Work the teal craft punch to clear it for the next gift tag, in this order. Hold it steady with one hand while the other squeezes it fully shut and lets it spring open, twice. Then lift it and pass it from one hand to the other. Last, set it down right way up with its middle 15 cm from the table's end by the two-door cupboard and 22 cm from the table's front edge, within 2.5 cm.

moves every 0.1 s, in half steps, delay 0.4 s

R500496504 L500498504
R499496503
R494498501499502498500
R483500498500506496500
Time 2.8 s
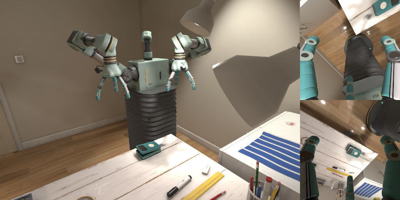C519 R452557450500600500584500554142t500418647i571541647m429541647e400492497 L538560480500600501416500445142t500582647i571459647m429459647e584510534

R469504494499510494500
R456508490499514489500
R446514488500518487500e447550508
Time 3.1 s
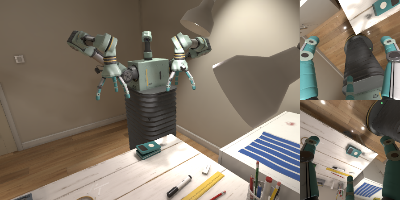C519 R452557450501600500584499554142t500418647i571541647m429541647e400492497 L538560480500600501416500445142t500582647i571459647m429459647e584510534

R436524487500520484500e436566507
R433536486503522480500e432582505
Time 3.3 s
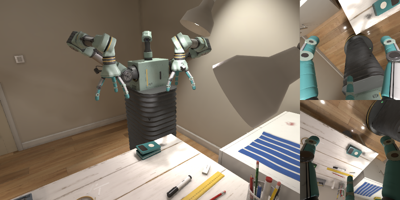C519 R450558449502600500585498552142t500418647i571541647m429541647e398493498 L538560480500600501416500445142t500582647i571459647m429459647e584510534

R433548486504522478500e432594505
R441562484507522476500e436608498
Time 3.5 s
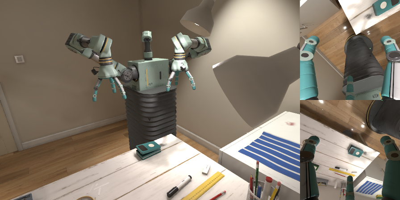C519 R448558448505600500587496550142t500418647i571541647m429541647e396495499 L538560480500600501416500445142t500582647i571459647m429459647e584510534

R454576486509520475500e443620492
R472588486512516475500e456632481
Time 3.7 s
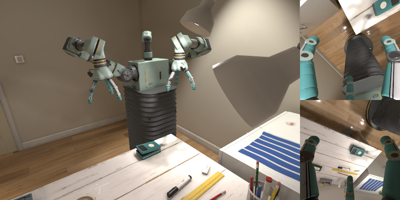C519 R443560447509600500589492545142t500418647i571541647m429541647e391499500 L538560481500600501416500445142t500582647i571459647m429459647e584510534

R493598483514512475500e470640470
R518602483514508476500e490644456
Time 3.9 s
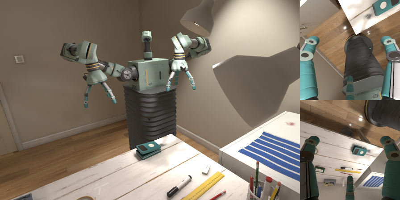C519 R437564445516599500591485539142t500418647i571541647m429541647e385506501 L538560480500600501416500445142t500582647i571459647m429459647e584510534

R545602482515502478500e506642447
R570598483515496481500
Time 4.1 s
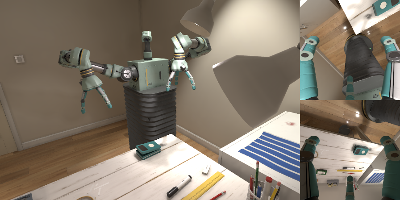C519 R433572444525597502592476532142t500418647i571541647m429541647e378521500 L538559480500600501416500445142t500582647i571459647m429459647e584510534

R593590482514490483500e544628426
R610578484511486487500e562614421
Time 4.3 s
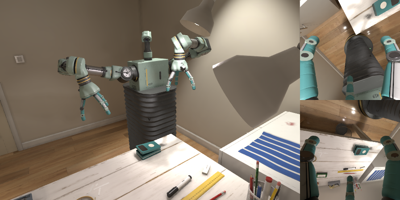C519 R433578442530595504591470529142t500418647i571541647m429541647e377526499 L538560480500600501416500445142t500582647i571459647m429459647e584510534

R621562485508482489500e578598417
R629548487505480493500e584574420
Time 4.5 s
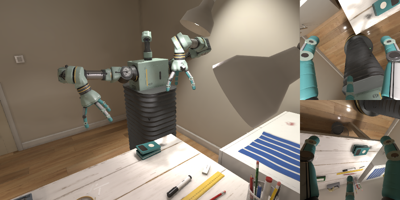C519 R437587441536593508589463527142t500418647i571541647m429541647e376537496 L538559480500600501416500445142t500582647i571459647m429459647e584510534

R631532491503478496500e593556420
R626520493500478500500e594540426
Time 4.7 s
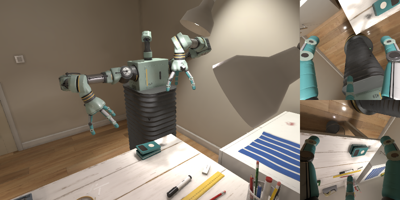C519 R446596439541590514585456528142t500418647i571541647m429541647e381552488 L538559480500600501416500445142t500582647i571459647m429459647e584509534

R618508495496478502500e592528434
R606502498495480503500e587514442
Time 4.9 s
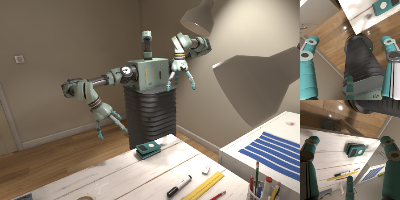C519 R456600438542589518583454532142t500418647i571541647m429541647e387559481 L538560480500600501416500445142t500582647i571459647m429459647e584510534

R590496499493482504500e576504452
R573492501494486506500e565496460
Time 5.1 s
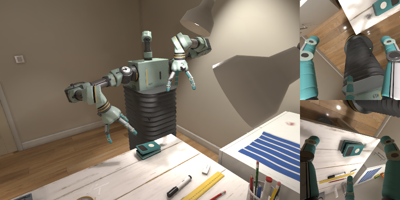C519 R467603437542588522580453537142t500418647i571541647m429541647e395562475 L538560480500600501416500445142t500582647i571459647m429459647e584510534

R556492502496490505500
R538492502496492502500
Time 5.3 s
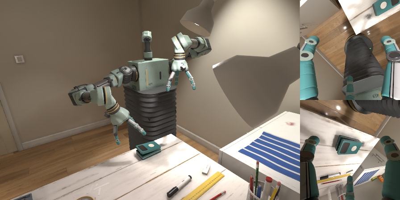C519 R473603436540589523579454541142t500418647i571541647m429541647e398564473 L538560480500600501416500445142t500582647i571459647m429459647e584510534

R522494502498496501500
hold
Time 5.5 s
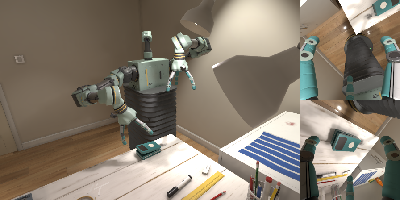C519 R481603436538590523577456545142t500418647i571541647m429541647e404564469 L538560480500600501416500445142t500582647i571459647m429459647e584509534

hold
hold
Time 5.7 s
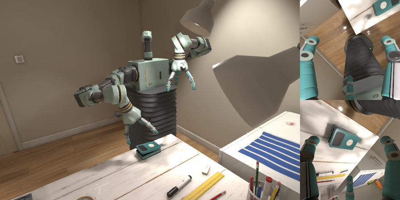C519 R486603436536590523576457549142t500418647i571541647m429541647e410563465 L538560480500600501416500445142t500582647i571459647m429459647e584510534

hold
hold
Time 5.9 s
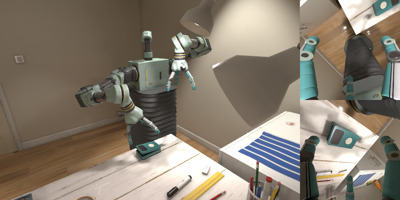C519 R487603436535591523576458549142t500418647i571541647m429541647e411563465 L538560480500600501416500445142t500582647i571459647m429459647e584510534

R500496504
R501494506
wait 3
Rt500501500i499500500m501500500 L501498502t500499500i499501500m501500500
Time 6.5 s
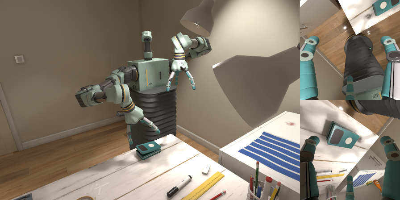C519 R487603436535591523576458549142t500418647i571541647m429541647e411563465 L538560480500600501416500445142t500582647i571459647m429459647e584510534

Rt500509500i492496500m508496500 L498502501496504500500t500491500i492505500m508505500
Rt500512500i490494500m510494500 L494508497493510499500t500488500i490506500m510506500
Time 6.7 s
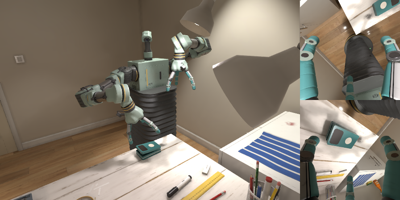C519 R487602436535591523576458549142t500418647i571541647m429541647e411563465 L538560480500600501416500445142t500582647i571459647m429459647e584510534

Rt500511500i491494500m509494500 L485520492483520498500t500489500i490505500m510506500
Rt500508499i491495499m509495499 L476530486476528497500t500492500i491505500m509505500
Rt500506500i491495500m509495500 L469542480466538496500t500494500i490505500m510506500
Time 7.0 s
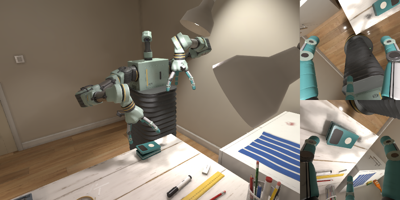C519 R487602436535591523576458549142t500419647i570541647m430541647e411563465 L538560480500600501416500445142t500581647i570460647m430459647e584510534

Rt500505500i492495500m508495500 L466550475461544496500t500495500i492505500m508505500
Rt500506500i496498500m504498500 L462556473459550495500t500495500i497502500m503502500
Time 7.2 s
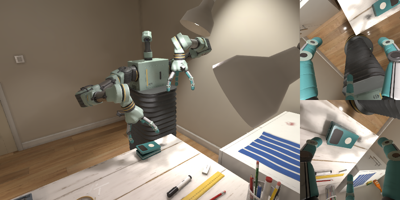C519 R487602436535591523576458549131t500426647i563537647m437537647e411563465 L538560480500600499415499447131t500574647i564463647m436463647e584510534

Ri500500499m500500499 L460556472457552496500t500495500
Rt500505501i488493500m512493500 L460558472457552496500t500495501i488507500m512507500
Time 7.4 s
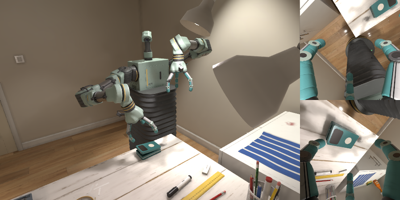C519 R487602436535591523576458549116t500433647i557533647m443533647e411563465 L536563478501600492411497454117t500567647i557467647m443467647e585513533

Rt500499500i499499500m501499500 L460556472456552494500t500501500i498501500m502501500
Rt500504500i493496500m507496500 L460558472456552494500t500498500i496502500m504502500
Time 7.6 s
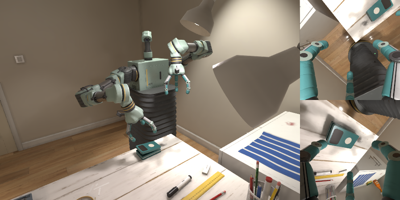C519 R487602436535591523576458549107t500436647i552530647m448530647e411563465 L533567476500598481406494466106t500564647i552470647m448470647e587516532

Rt500501500i504502500m496502500 L460558472456552494500i504497499m496497499
Rt500501500 L460558472457552496500t500498499
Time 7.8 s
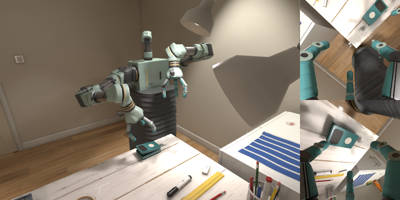C519 R487602436535591523576458549104t500439647i552530647m448530647e411563465 L530571473499596473403493477105t500561647i552470647m448470647e588518532

L462558471457552496500m497498500
L462558471457552496500
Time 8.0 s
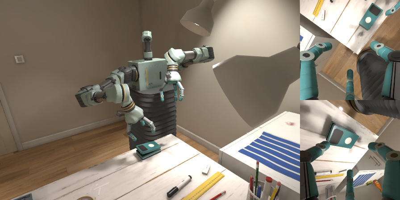C519 R487602436535591523576458549094t500441647i546527647m454527647e411563465 L527576470496592462401492492094t500560648i546474647m454474647e589522531

Ri501501500m499501500 L462560471457552496500i501500500
L462560471456552494500
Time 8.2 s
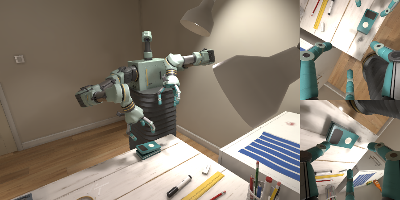C519 R487602436535591523576458549093t500442647i546527647m454527647e411563465 L524580467491587452400494507096t500559647i547473647m453473647e591527530

L462560471454552495500
L463558470454552495500
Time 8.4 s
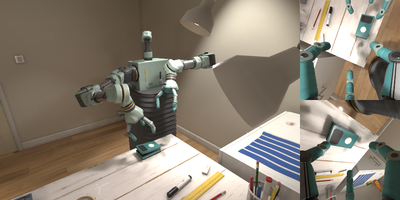C519 R487602436535591523576458549098t500442647i549528647m451528647e411563465 L521585465485581444403497522099t500558647i549471646m451471646e592533530

L465560469457552496500
L465560469457552496500
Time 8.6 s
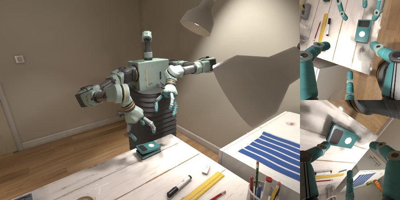C519 R487602436535591523576458549099t500442647i550529647m450529647e411563465 L517590462477575437407501536100t500558646i550471646m450471647e594540529

L464560467456550494500
L462560468456550494500
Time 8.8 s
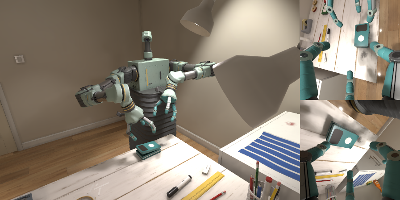C519 R487602436535591523576458549100t500442647i550529647m450529647e411563465 L513596458467565432415510551100t500558646i550471646m450471647e596551530

L462558468456550494500e476578502
L467552472461546496500e474560498
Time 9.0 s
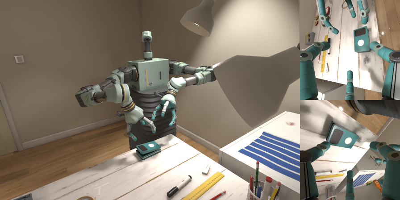C519 R487602436535591523576458549100t500442647i550529647m450529647e411563465 L511599456460559430421515559100t500558646i550471646m450471647e596555530

L474542478467538497500e471542493
L482528483475528500500e473520487
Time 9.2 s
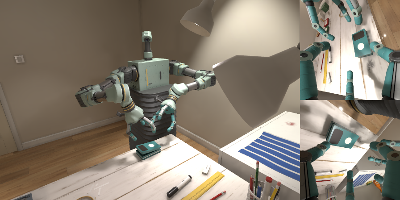C519 R487602436535591523576458549100t500442647i550529647m450529647e411563465 L507605452448550430432526569100t500558646i550471646m450471647e595566531

L486518491484518500500e480504488
L493508495490510499500e485500490
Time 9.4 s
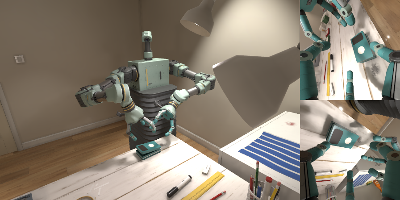C519 R487602436535591523576458549100t500442647i550529647m450529647e411563465 L503610450440543433443535574100t500558646i550471646m450471647e593572531

hold
hold
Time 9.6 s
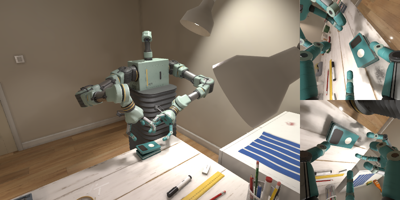C519 R487602436535591523576458549100t500442647i550529647m450529647e411563465 L502613448434539435449541576100t500558646i550471646m450471647e592573531

hold
L500496504
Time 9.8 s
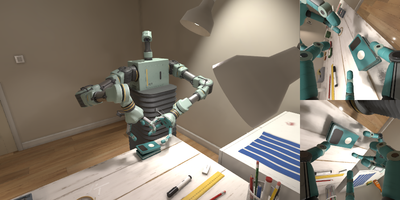C519 R487602436535591523576458549100t500442647i550529647m450529647e411563465 L500615447430535437454545576100t500558646i550471646m450471647e591574531

hold
L496500502
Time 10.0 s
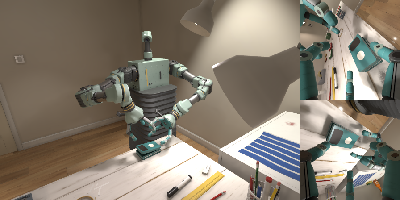C519 R487602436535591523576458549100t500442647i550529647m450529647e411563465 L500615446429534438456547576100t500558646i550471646m450471647e590574530

R502498504 L491504496
R502502504 L483512489
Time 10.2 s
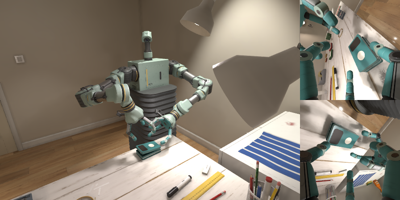C519 R487602436535591523576458549100t500442647i550529647m450529647e411563465 L500615446429534438456547576100t500558646i550471646m450471647e590574530

R503504505 L476522481501500502500
R506508506 L472530478
R507510508 L472536478
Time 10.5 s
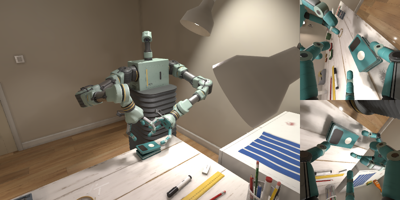C519 R487602436535591523576458549100t500442647i550529647m450529647e411563465 L499615446429534438456547576100t500558646i550471646m450471647e590575530

R509512509 L476540481
R509514509 L481540485
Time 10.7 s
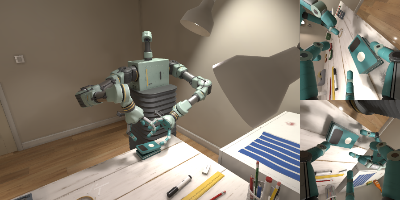C519 R487603436535591523576458549100t500442647i550529647m450529647e411564465 L498617445429534438456547576100t500558646i550471646m450471647e587575529

R511516508 L485534490
R511518508 L490524494
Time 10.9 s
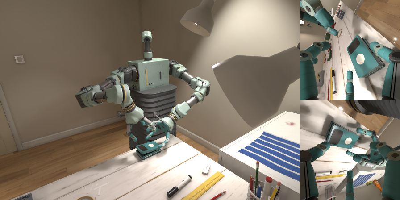C519 R487604437536591523576458549100t500442647i550529647m450529647e411564465 L495620442429534438456547577100t500558646i550471646m450471647e584577527

R512518509 L495514498t500491500i492505500m507504499
R510518510 L498508501t500488500i489506500m510506499
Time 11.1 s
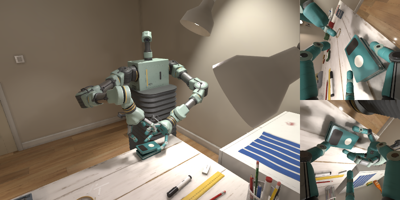C519 R488605437535591523576458549100t500442647i550529647m450529647e411565465 L494623441429534438456547577100t500558646i550471646m450471647e582577527

R510518510 L500504504t500489500i489506500m510506500
R509518509 Lt500494500i490506500m511506500
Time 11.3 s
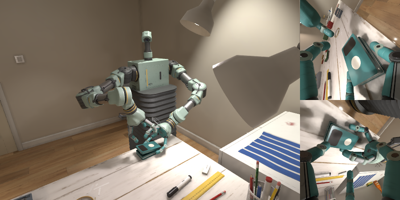C519 R489606437535591523576458549100t500442647i550529647m450529647e412565465 L493626440429534438456547577100t500558646i550471646m450471647e579579526

R509518509 Lt500497500i495503500m505504500
R511518508 Lt500488498i486508497m516511497
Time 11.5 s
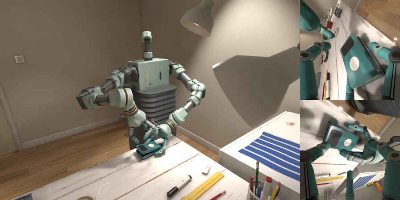C519 R490608438535591523576458549100t500442647i550529647m450529647e412566465 L492627440429534438456547577092t500553646i547473646m453473646e578580526

R511516508 Lt500478495i476514492m527518492
R511514508 L499498503t500476494i476514491m530520490
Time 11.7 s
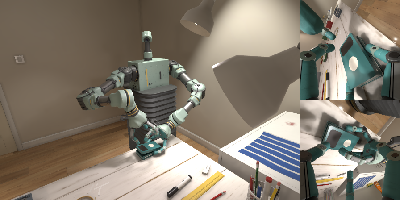C519 R490610438535591523576458549100t500442647i550529647m450529647e412567465 L492628440429534438456547577079t500548646i540477646m458475646e577581526

R507512508 L499498503t500471492i480512491m531524487
R506508506 Lt500470492i490506496m527528488
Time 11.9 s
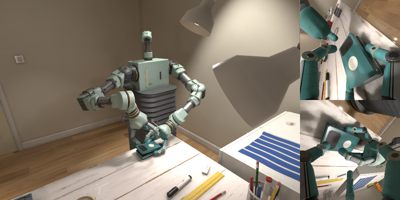C519 R491612439535591523576458549100t500442647i550529647m450529647e413569465 L492628440429534438456546577073t500547646i534480646m460475647e577581526

R503504505 L500498504t500474494i499500501m519529491
Lt500480496i507496505m512528494
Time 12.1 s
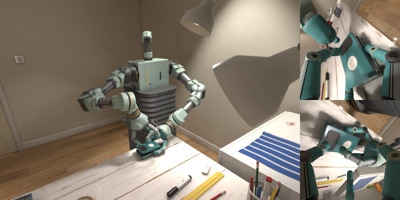C519 R492613439536591523576457549100t500442647i550529647m450529647e413569465 L492628440429534438456546577060t500545646i521488642m464473646e577581526

Lt500485497i513492506m506526496
Lt500489499i514492506m504521498
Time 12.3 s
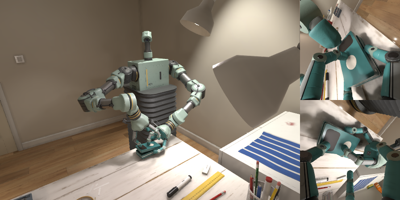C519 R493614440535591523576457549100t500442647i550529647m450529647e413570465 L492628440429534438456546577050t500544646i510494637m469470645e577581526

Lt500490499i511494504m505517498
Lt500485497i501500500m515520495
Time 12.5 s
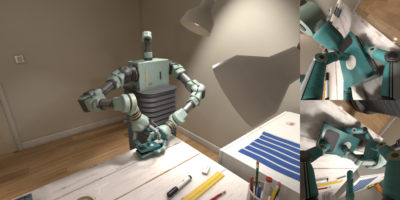C519 R493615440535591523576457549100t500442647i550529647m450529647e413570465 L492628440429534438456546577050t500544646i510494638m469470646e577581526

R501498502 Lt500478495i489507495m525525491
R499506503 Lt500472492i481511490m532529486
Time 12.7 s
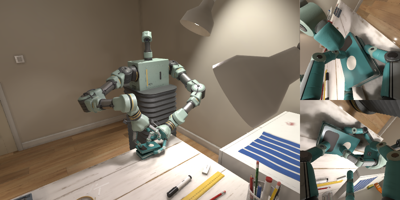C519 R493615440535591523576458549100t500442647i550529647m450529647e413570465 L492628440429534438456546577058t500544646i518489642m463473647e577581526

R498518501500498500500 Lt500472492i485509492
R497534499 Lt500474493i495503498m528529488
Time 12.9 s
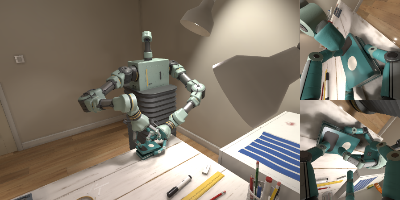C519 R493615440535591523576458549100t500442647i550529647m450529647e413570465 L492628440429534438456546577064t500545647i524486645m461474647e577581526

R496546497 Lt500479495i506496504m520528491
R496548500t500499500 Lt500485497i513492507m514524494
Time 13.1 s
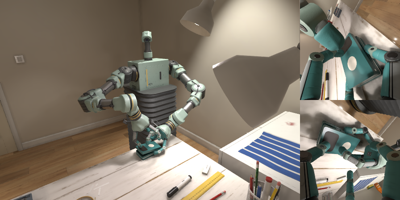C519 R493615440536591523576458549100t500442647i550529647m450529647e414570465 L492628440429534438456546577055t500544646i514492640m462474647e577581526

R498542501 Lt500488498i515491506m511520496
R499530503t500496500 Lt500489499m510518497
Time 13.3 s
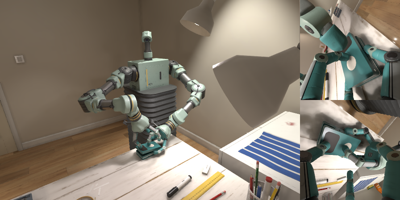C519 R493616440536591523576457550099t500442647i550529647m450529647e413571465 L492628440429534438456546577049t500543646i508496636m463472647e577581526

Rt500493501 Lt500486497i502499500m515521495
Rt500491501 Lt500479495i491505496m524526491
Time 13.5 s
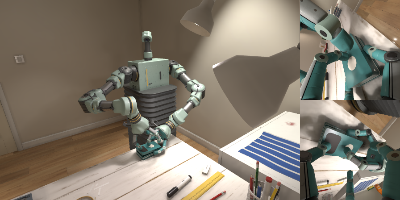C519 R492620439535591523576458550098t500445646i550529647m450529647e414572465 L492628440429534438455546577055t500543646i514492640m461473647e577581526

Rt500489501 Lt500474493i484509493m531530487
R507512508504498495500t500487501 Lt500473492m531530486
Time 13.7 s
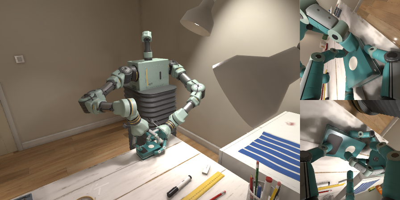C519 R492621439534591522576459550096t500448646i550529647m450529647e414572466 L492628440429534438456547577061t500544646i521488643m460473647e577581526

R507500508t500486501 Lt500475493i495503498m528529488
R507482510t500485501 Lt500480495i505497503m523527491
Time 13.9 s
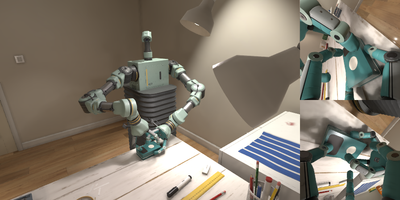C519 R491621438534592521577460550095t500449646i550529647m450529647e414572465 L492628440429534438456547576060t500544647i520488642m460474647e577581526

R507466508t500485501 Lt500485497i512494506m517524494
R506458506t500487500 Lt500488498i514492506m512521496
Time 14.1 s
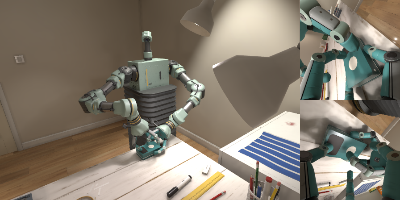C519 R491621438533592521577461550095t500449646i550529647m450529647e414572465 L492628440429534438456547577052t500543646i510494638m461473647e577581525

R503462505t500488499 Lt500490499i511494504m511518497
R500474504 L502498504t500487498i504497501m513519496
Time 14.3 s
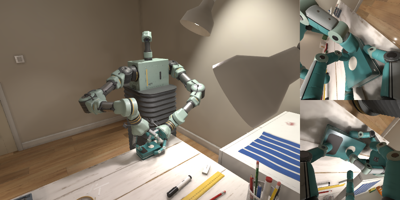C519 R492620439533592522577460550098t500445647i550529647m450529647e414572465 L492628440429534438456546577052t500543646i510494638m461473647e577581526

R500484504t500501500 Lt500482496i495503497m519524493
R499502503t500508500 L502498504t500476494i487507494m526528489
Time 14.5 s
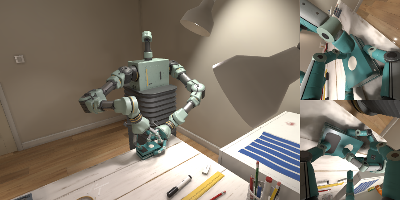C519 R493617439534591522576459551100t500441647i550529647m450529647e414571465 L492628440429534438456546577057t500544647i516491642m461473647e577581526

R499518503t500509500 Lt500475493i487508494m528529488
R498538501t500507500 Li493504497m526528489
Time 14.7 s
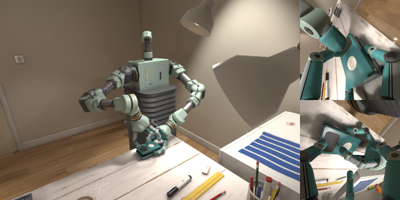C519 R493615439534591523576459550106t500433647i550529647m450529647e414570465 L492628440429534438456547577063t500544647i523487644m461474647e577581526

R496550500 Lt500479495i501500501m523527491
R496548500 Lt500482496i507496504m519525493
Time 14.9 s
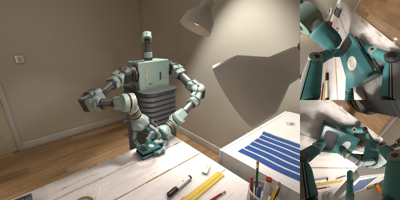C519 R493614440535591523576458550104t500435647i550529647m450529647e414570465 L492628440429534438456546577058t500544647i518490641m461474647e577581526

R496544502 Lt500485497i510494505m515522495
R500532504t500496501 Lt500487498i509495504m513521496
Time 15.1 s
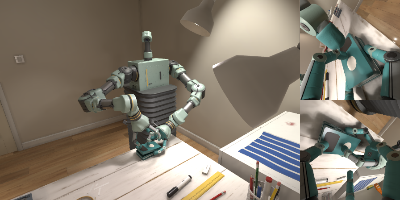C519 R493616439535591524576458550101t500440646i550529647m450529647e414570465 L492628440429534438456546577053t500544647i512493639m461474647e577581526

Rt500494501 Lm512520496
Rt500491501 Lt500485497i500500499m516522495
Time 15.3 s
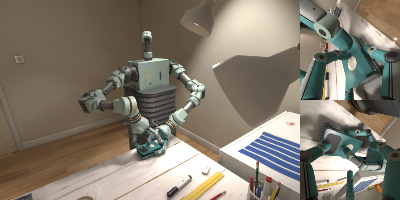C519 R492619439535591523576458550098t500444646i550529647m450529647e414571465 L493628440429534438456546577054t500543647i512493639m461473647e577581526

Rt500489501 Lt500481496i495503497m520525493
R504522507t500488501 L496498502t500479495i493504496m523526491
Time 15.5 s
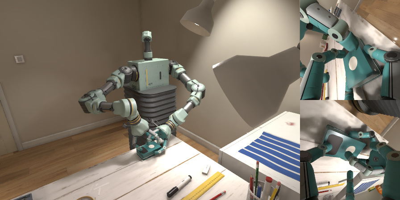C519 R491621438534591522576460550095t500448646i550529647m450529647e413572466 L493628440429534438456547576060t500544647i520489643m460473647e577581526

Rt500487501 Li494504497m524527491
R503514505t500485501 Lt500474493i491505496m530530487
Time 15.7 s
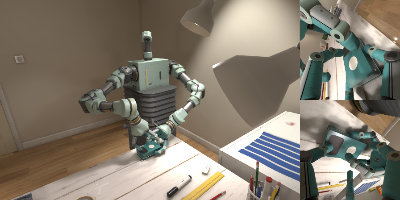C519 R491621438533592521577460551095t500449646i550529647m450529647e414572465 L493628440429534438456547576061t500544647i521488644m460474647e577581526

R503502505t500484501 Lt500473492i492505496m531531486
R500480504t500483501 Lt500472492
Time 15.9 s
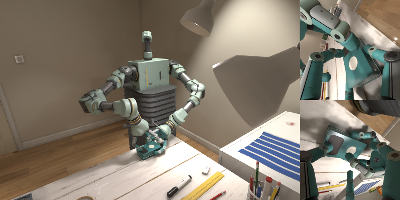C519 R492621438533592521577461551095t500449646i550529647m450529647e414572465 L493628440429534438456547576058t500543647i517490641m460474647e577581525

R496456502t500484500 Lt500473492i498501499
R486444494501500497500t500485499 L499496503
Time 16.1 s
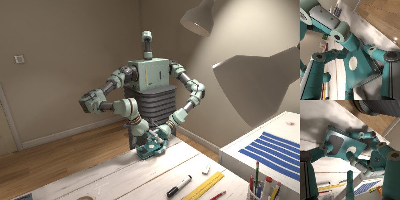C519 R492621438533592521577461551095t500448646i550529647m450529647e414572465 L493628440429534438456547576056t500543647i515492640m461474647e577581525

R470456487499500503500
R461474478495500507500t500495499 L502494504
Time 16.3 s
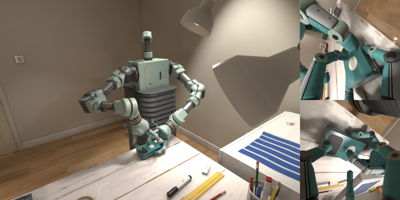C519 R492620439533592522577460551097t500446647i550529647m450529647e414572465 L493628440429534438456547577051t500543647i509495637m461473647e577581526

R457490475492500511500t500508500 L502490504
R460498476491498512500t500511501 L502480504i500500501m529533486
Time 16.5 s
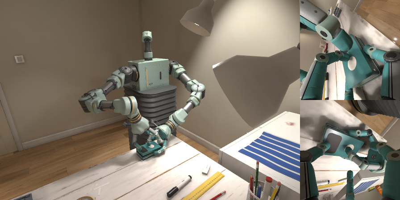C519 R492617438534591522576459550101t500440647i550529647m450529647e414571465 L492628440429534438456546577050t500543647i508496637m462473647e577581525

R465502478491500514500t500508500 L504466503
R476502481491500514500t500504500 L505454502
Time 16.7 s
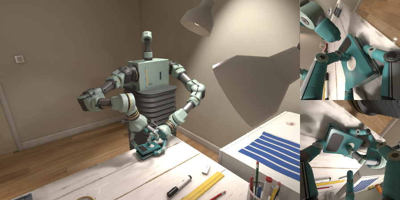C519 R489614437533592522577460550107t500431646i550529647m450529647e413569465 L492628440429534438456546577050t500543647i508496637m462473647e577581525

R489500483491500514500 L509444500
R504500486490500515500 L515440494
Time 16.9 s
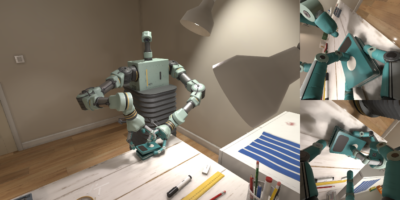C519 R485613434530594519578465552102t500438647i550529647m450529647e411567465 L492628440429534438456546577050t500543647i508495637m462473647e577581526

R518502488490500515500 L522438490
R527504488491500514500 L527446488
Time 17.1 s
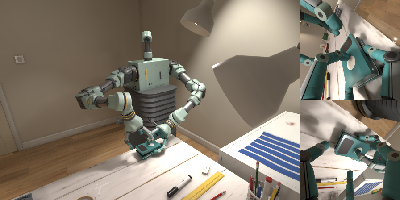C519 R483614433527595518579468552100t500441647i550529647m450529647e411566465 L493626440429534438456547577050t500543647i508495638m462473647e578580525

R535506488492500511500 L531456486
R535506488493500508500 L529468487m528534486
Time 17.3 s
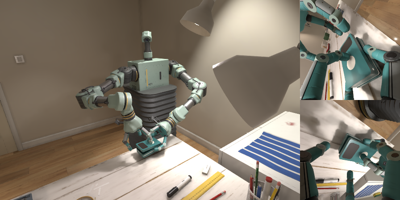C519 R482614431523596516580472553100t500442647i550529647m450529647e412565465 L493622439429534438456547577050t500543647i508495638m462473647e579577525

R527506492 L524476489
R518502495496500505500 L515484494
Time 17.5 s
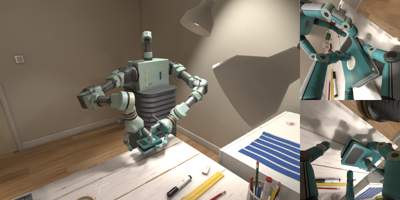C519 R483615430520597513581476554100t500442647i550529647m450529647e414565464 L495617438429534438456547577050t500543647i508495638m462473647e580573524

hold
hold
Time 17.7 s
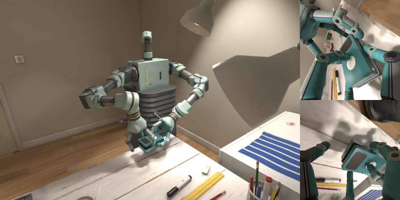C519 R486616428516598511582480554100t500442647i550529647m450529647e419565462 L498613436429534438456546577050t500543647i508495638m462473647e582566523

R502498504500500500500
hold
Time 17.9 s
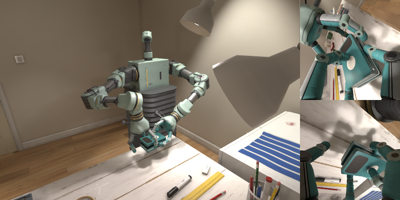C519 R488616427515598510582482554100t500442647i550529647m450529647e421565461 L500612435429534438456547577050t500543647i508495638m462473647e582564523

hold
hold
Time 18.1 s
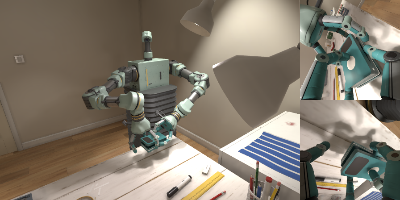C519 R488616427514599510582483555100t500442647i550529647m450529647e421565461 L500612435429534438456547577050t500543647i508495638m462473647e582564523

Lm527534486
L499494507
L500494509
hold
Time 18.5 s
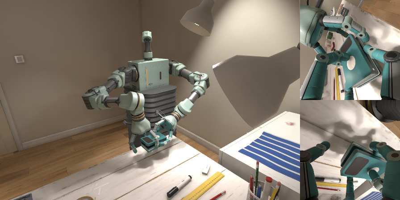C519 R489616427514598510582483554100t500442647i550529647m450529647e421565461 L500612435429534438456547577050t500543647i508495638m462473647e582564523

hold
hold
R501498502503500496500t500501500i499499500m501499500
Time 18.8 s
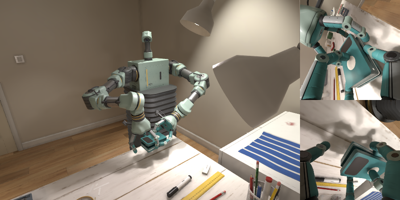C519 R489616427514598510582482554100t500442647i550529647m450529647e421565461 L500612435429534438456547577050t500543647i508495638m461473647e582564523

R501498502505498493500t500509500i492495500m508495500
R504500503507498492500t500511500i490494500m510494500
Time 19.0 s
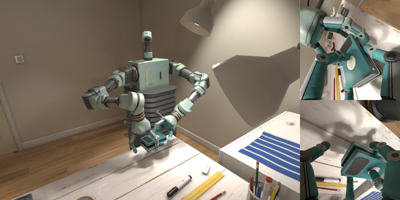C519 R489616427514598510582482555100t500442647i550529647m450529647e421565461 L500612435429534438456547577050t500543647i508495638m461473647e582564523

R504498503506496490500t500510500i490494500m510494500
R504498503505498493500t500506500i490494500m510494500 L500494504m526535486
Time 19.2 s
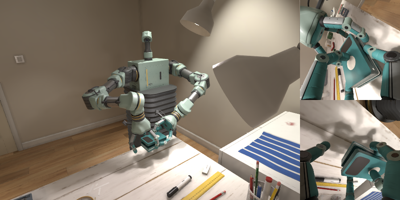C519 R489617427515598510582482554099t500442647i550529647m450529647e421565461 L500612435429534438456547577050t500543647i508495638m461473647e582564523

Rt500510500i500501500m500501500
Rt500511500m499502500
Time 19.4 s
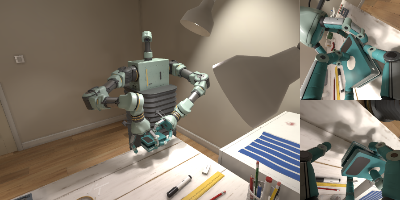C519 R489617427517598512581479555086t500449647i544525647m456525647e421566461 L500612435429534438456547577050t500543647i508495638m461473647e582564523

Rt500505500
Rt500505500
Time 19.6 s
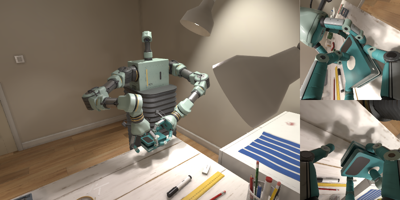C519 R489617427519597514580476555078t500454647i542523647m459523647e421566461 L500612435429534438456547577050t500543647i508495638m461474647e582564523

Rt500505500
hold
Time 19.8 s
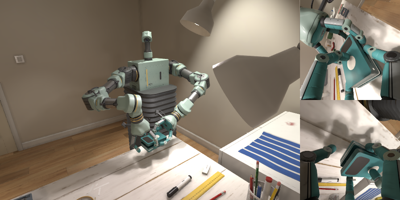C519 R489617427520597515580475555075t500461647i543524647m458523647e421566461 L500612435429534438456547577050t500543647i508495638m461474647e582564523

Rt500505500
Rt500505500
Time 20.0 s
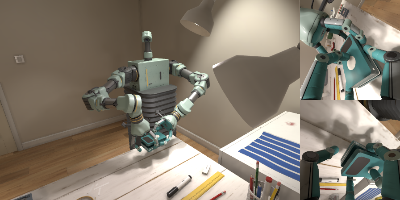C519 R489617427520597515580475555074t500462647i543524647m458524647e421566461 L500612435429534438456547577050t500543647i508495638m460474647e582564523

Rt500505500
Rt500505500
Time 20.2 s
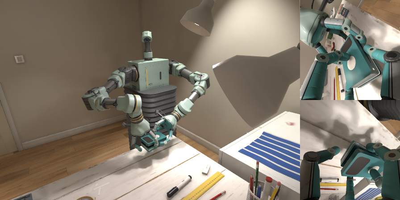C519 R489617427520597515580475555072t500466647i543524647m458524647e421566461 L500612435429534438456547577050t500543647i508495638m460474647e582564523

Rt500505500
Rt500505500
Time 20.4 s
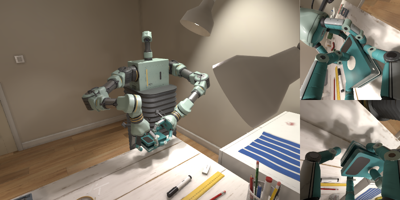C519 R489617427520597515580475555070t500469647i543524647m458524647e421566461 L500612435429534438456547577051t500543647i508495638m460474647e582564523

Rt500505500
Rt500505500
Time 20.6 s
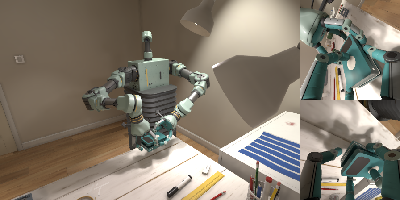C519 R489617427520597515580475555067t500473647i543524647m458524647e421566461 L500612435429534438456547577051t500543647i508495638m460474647e582564523

Rt500505500
Rt500505500
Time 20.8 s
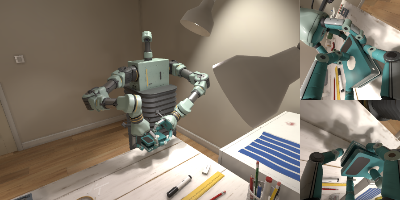C519 R489617427520597515580475555065t500476647i543524647m458524647e421566461 L500612435429534438456547577051t500543647i508495638m460474647e582564523

Rt500505500
Rt500501499i498500499m501499499
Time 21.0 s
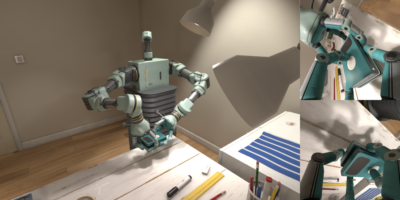C519 R489617427520597515580475555063t500479647i543524647m458524647e421566461 L500612435429534438456547577051t500543647i508495638m460474647e582564523

Rt500509495i486492497m513492497
Rt500517490i474485493m525485493
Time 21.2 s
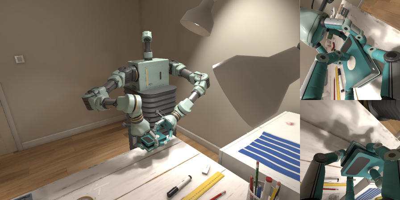C519 R489617427520597515580475555062t500481647i543524647m458524647e421566461 L500612435429534438456547577051t500543647i508495638m460474647e582564523

Rt500522487i467481489m532482489
Rt500521488i468483490m531484490
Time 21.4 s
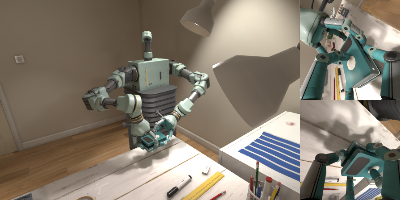C519 R489617427520597515580475555061t500483647i543525647m458524647e421566461 L500612435429534438456547577051t500543647i508495638m460474647e582564523

hold
hold
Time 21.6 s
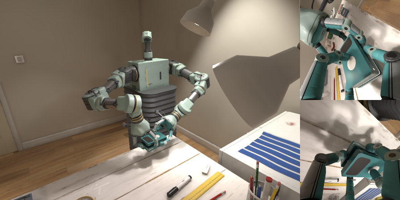C519 R489617427520597515580475555057t500484646i542523646m460523646e421566461 L500611435429534438456547577051t500543647i508495638m460474647e582564523

Rt500520489 L500498504t500486498m517518496
Lt500501500m500500501
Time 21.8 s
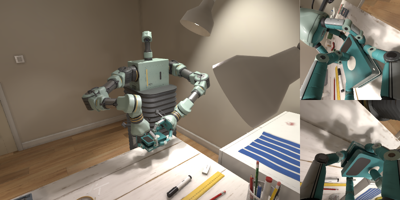C519 R489617427520597515580475555055t500485645i541522646m461522646e421566461 L500611436429534438456547577051t500543647i508495638m460474647e582564523

Lt500501500i501499500m499499500
Lt500502500i503498501m498499500
Lt500503500i504498501m498499500
Lt500507500i514492504m494498500
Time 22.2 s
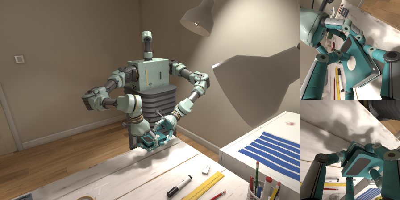C519 R489617427520597515580475555055t500485645i541522646m461522646e421566461 L500611436429534438456547577051t500543647i508495638m460474647e582564523

Lt500512499i528484507m489496499
Lt500507500i530482507m492498500
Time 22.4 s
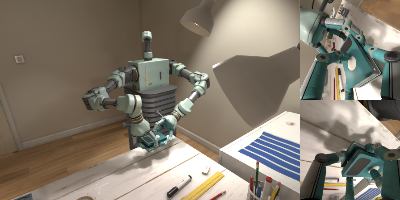C519 R489617427520597515580475555055t500485645i541522646m461522646e421566461 L500612436429534438456547577054t500546647i509495638m458473647e582564523

Lt500501500i523486504m497500500
Lt500498500i513492501m503502500
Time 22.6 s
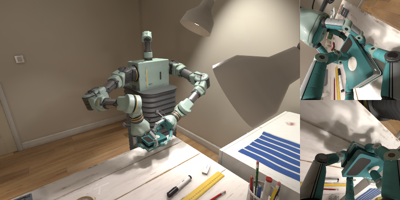C519 R489617427520597515580475555055t500485645i541522646m461522646e421566461 L500612436429534438456547577057t500547647i510494638m457472647e582564523

L502496508t500502500i510494501m501501500
L509496513i507496500
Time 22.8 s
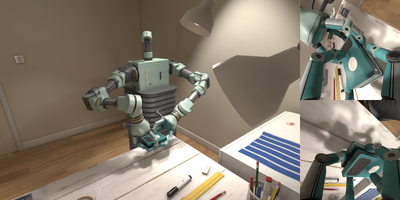C519 R489617427520597515580476555054t500485645i541522646m461522646e421566461 L500612436429534438456547577080t500555647i528484644m450470647e582564523

L523494526t500503500
L541492542
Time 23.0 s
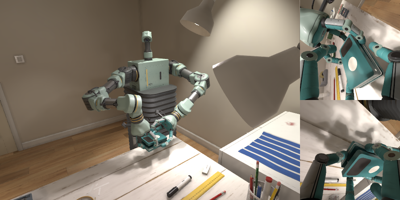C519 R489617427520597515580476555054t500485645i541522646m461522646e421566461 L500612436429534438456547577092t500555647i542476646m449470647e582564523

Rt500519490m531485490 L556488558
L570484571
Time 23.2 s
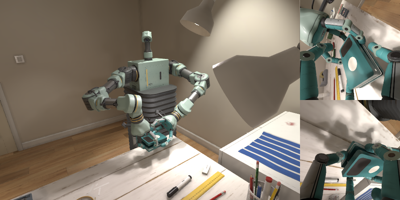C519 R489617427520597515580476555054t500485645i541522646m461522646e421566461 L500612436429534438456547577094t500555647i546473647m450471647e582564523

R504494500 L578482581t500508500i507496500m493496500
R512494496 L580478584t500515500i514492500m486492499
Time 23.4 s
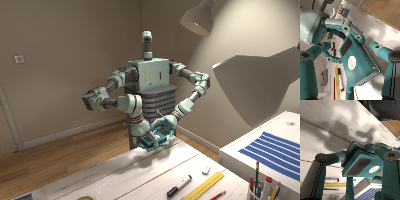C519 R489617427520597515580476555054t500485645i541522646m461522646e421566461 L502611437429534438456547577099t500557647i550471647m450471647e586564525

R528496485498500501500 L577476584t500520500i520489500m481489499
R548498472 L571472580
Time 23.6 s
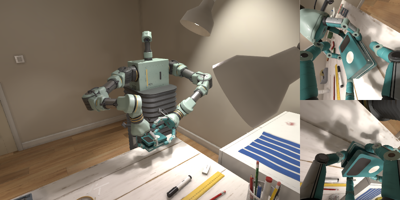C519 R489617427520597515580476555054t500486645i541522646m461522646e421566461 L507611442429534438455547576100t500558647i550471646m450471647e593565530

R571500459496500502500 L559468575
R590506447496500502500t500518490i467485489m531484489 L546468564t500505499
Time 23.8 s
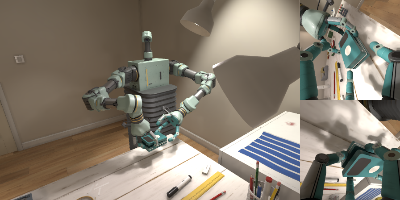C519 R490617427520597515580476555054t500486645i541522646m461523646e422566461 L513610448429534438455547576108t500562647i553469647m446469647e601565535

R597518443496500502500 L530470552t500503500
R597532441495500503500 L517476536
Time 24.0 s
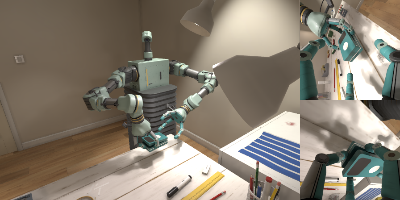C519 R492617426519597514580476555054t500486645i541522646m461523646e425566460 L519608454429534438455547576137t500576647i567461647m434461647e607564541

R583546451 L508482523
R562556464495500503500
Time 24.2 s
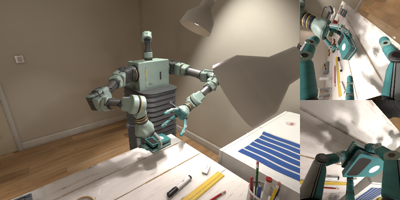C519 R497618422519597514580477555054t500486645i541522646m461523646e433566457 L524606460429534438455547576142t500580647i571459646m429459646e612562546

R539554479
R520544491
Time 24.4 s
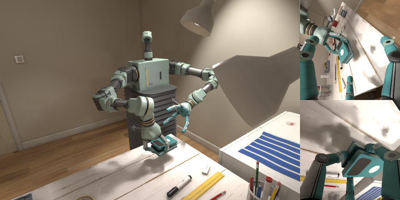C519 R505619417518598513580478555054t500486645i541523646m461522646e444566456 L527604464429534438455547576142t500582646i571459646m429459646e615561549

R508528498
R504518503
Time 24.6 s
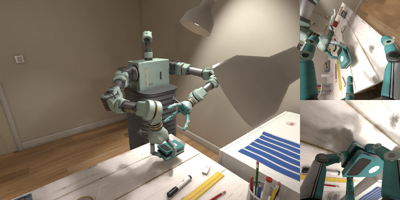C519 R511622414517598512580479556054t500486645i541523646m461522646e449566456 L527603465429534438456547576142t500582647i571459646m429459646e615560550

R499510503t500517491m532486489
R500508504
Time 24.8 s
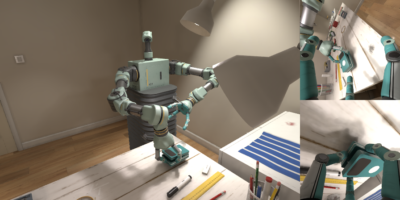C519 R515628411516598511581480556054t500486645i541523646m461522646e457569456 L527602465429534438456547577142t500582647i571459646m429459646e616560550

hold
hold
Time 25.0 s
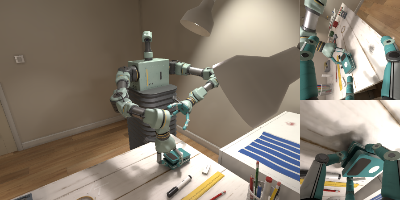C519 R516631410516598511581481556054t500486645i541523646m461522646e458570456 L527602465429534438456547577142t500582647i571459646m429459646e616560550

hold
hold
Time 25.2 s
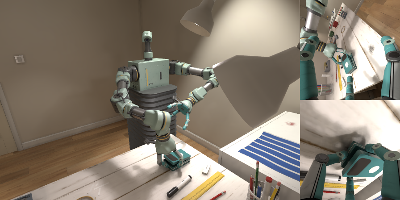C519 R516632410516598510581481556055t500486645i541523646m461522646e458570456 L527602465429534438456547577142t500582647i571459646m429459646e616560550

hold
hold
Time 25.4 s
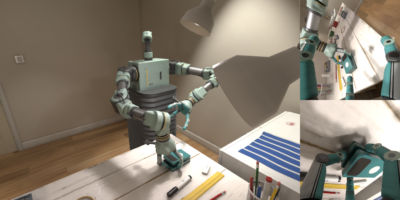C519 R516633410517598510581480556055t500486645i541523646m461523646e458571457 L527602465429534438456547577142t500582647i571459646m429459646e616560550

L498498501
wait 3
R499498503497500504500t500513494i474488494m525489493
R499498503496500505500t500504498i491496499m509496499
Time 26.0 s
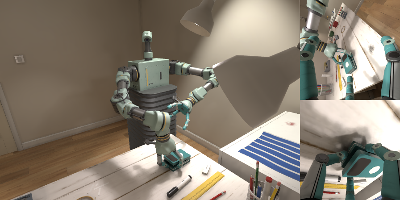C519 R516633410517598511581480556055t500486645i541523646m461523646e458571457 L527602465429534438456547577142t500582647i571459646m429459646e615560550

R500496504493500508500t500499500i501500500m499500500
R500496504494500510500t500498500i501501500m498501500
R500496504494498510500t500497500i502501500m498501500
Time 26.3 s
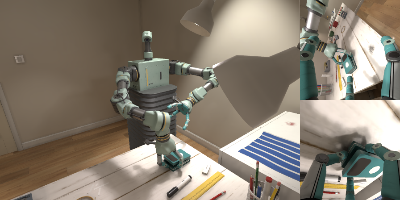C519 R516633410517598511581480556055t500486645i541523646m461523646e458571457 L527602465429534438456547577142t500582647i571459646m429459646e615560550

R502496504494498510500t500496500i503502500m497502500
R502494504494498510500t500479501i510506500m490506500
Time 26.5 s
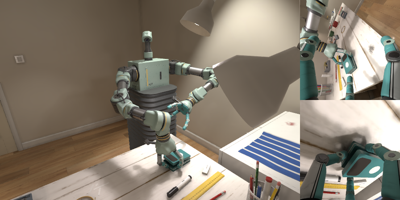C519 R516632410515598509581482556056t500485645i542523646m461523646e458570457 L527602465429534438456547577142t500582647i571459646m429459646e615560550

R502492504494500510500t500465501i516510500m484509500
R502492504493500508500t500466501i515510500m484509500
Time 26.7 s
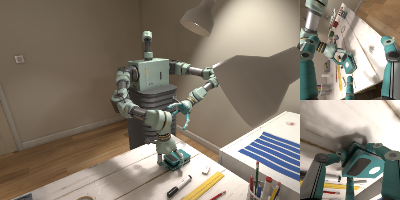C519 R516633410513599508581485556060t500484645i543524646m459524646e459570456 L527602465429534438456547577142t500582647i571459646m429459646e615560550

R502490504495498507500i508505500m491505500
R500482504t500491500i501501500m499500500
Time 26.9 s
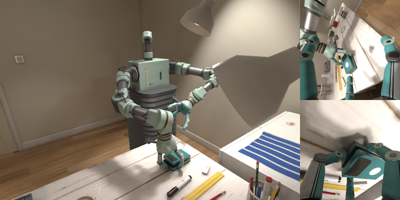C519 R516633410510599507581488557064t500481645i545525646m457525646e459570456 L527602465429534438456547577142t500582647i571459646m429459646e615560550

R496468502500500500500t500490500i503502500m497502500
R490440503503500496500t500483500i511506500m489506500
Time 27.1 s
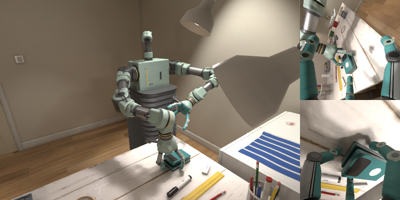C519 R516632410507600505581491557096t500457647i555531647m447531647e460569456 L527602465429534438456547577142t500582647i571459646m429459646e615560550

R482412501505500493500t500477500i511506500m487507500
R473392501506500490500t500484500
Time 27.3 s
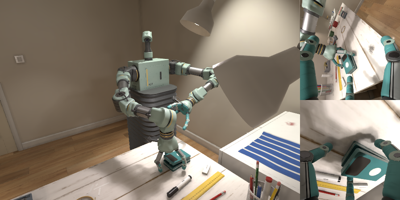C519 R516632410506600504581493558112t500445647i560535647m442534647e460569456 L527602465429534438456547577142t500582647i571459646m429459646e615560550

R465390503508500489500t500492499
R457398505509500491500
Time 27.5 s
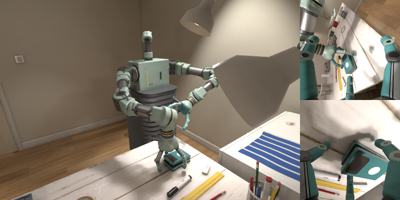C519 R516630410505600503581494558115t500441647i560535647m442534647e460568456 L527602465429534438456547577142t500582647i571459646m429459646e615560550

R455412506507500492500
R462432505505500493500t500499500
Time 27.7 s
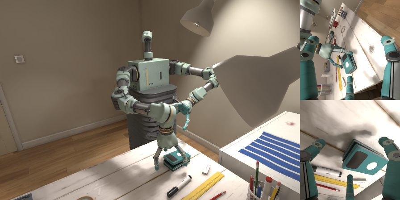C519 R515623410507600505581491558142t500422647i570540646m430540646e457562455 L527602465429534438456547577142t500582647i571459646m429459646e615560550

R472454506504500495500
R482474505
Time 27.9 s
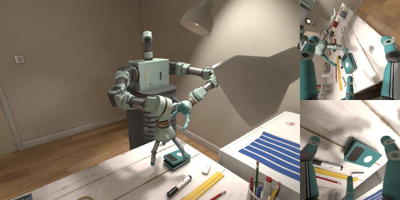C519 R513616410509599506581489558142t500419647i571541646m429541646e455560455 L527602465429534438456547577142t500582647i571459646m429459646e615560550

R491486505
hold
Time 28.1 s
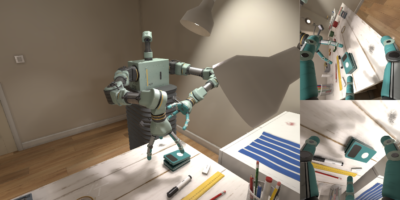C519 R509609410512599508581485557142t500419646i571541647m429541646e451556454 L527602465429534438456547577142t500582647i571459646m429459646e615560550

hold
hold
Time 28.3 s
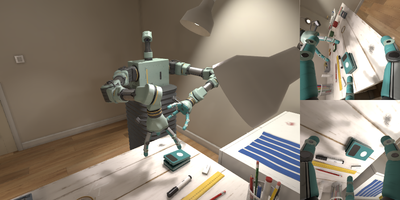C519 R506604410514599509580483557142t500418647i571541647m429541646e448554454 L527602465429534438456547577142t500582647i571459646m429459646e615560550

hold
hold
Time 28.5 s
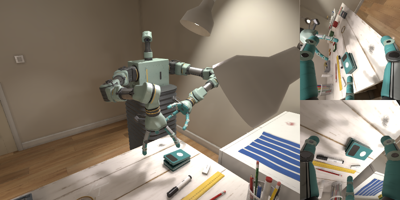C519 R505603411514598510580483557142t500418647i571541647m429541646e447553454 L527602465429534438456547577142t500582647i571459646m429459646e615560550

hold
hold
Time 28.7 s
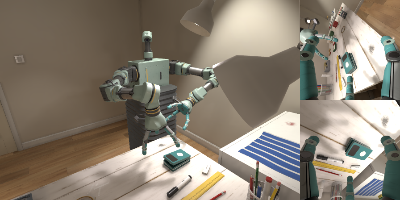C519 R505603411514598510580483557142t500418647i571541647m429541646e447553454 L527602465429534438456547577142t500582647i571459646m429459646e615560550

hold
hold
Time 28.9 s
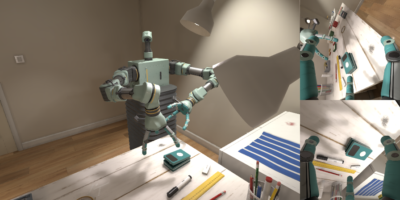C519 R505603411514598510580483557142t500418647i571541647m429541646e447553454 L527602465429534438456547577142t500582647i571459646m429459646e615560550

hold
hold
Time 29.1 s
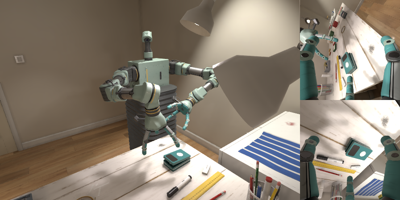C519 R505603411514598510580483557142t500418647i571541647m429541646e447553454 L527602465429534438456547577142t500582647i571459646m429459646e615560550

hold
hold
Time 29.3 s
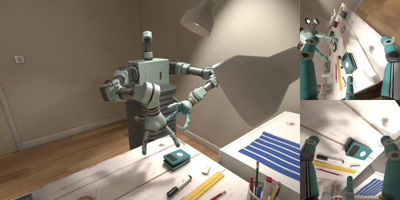C519 R505603411514598510580483557142t500418647i571541647m429541646e447553454 L527602465429534438456547577142t500582647i571459646m429459646e615560550

done
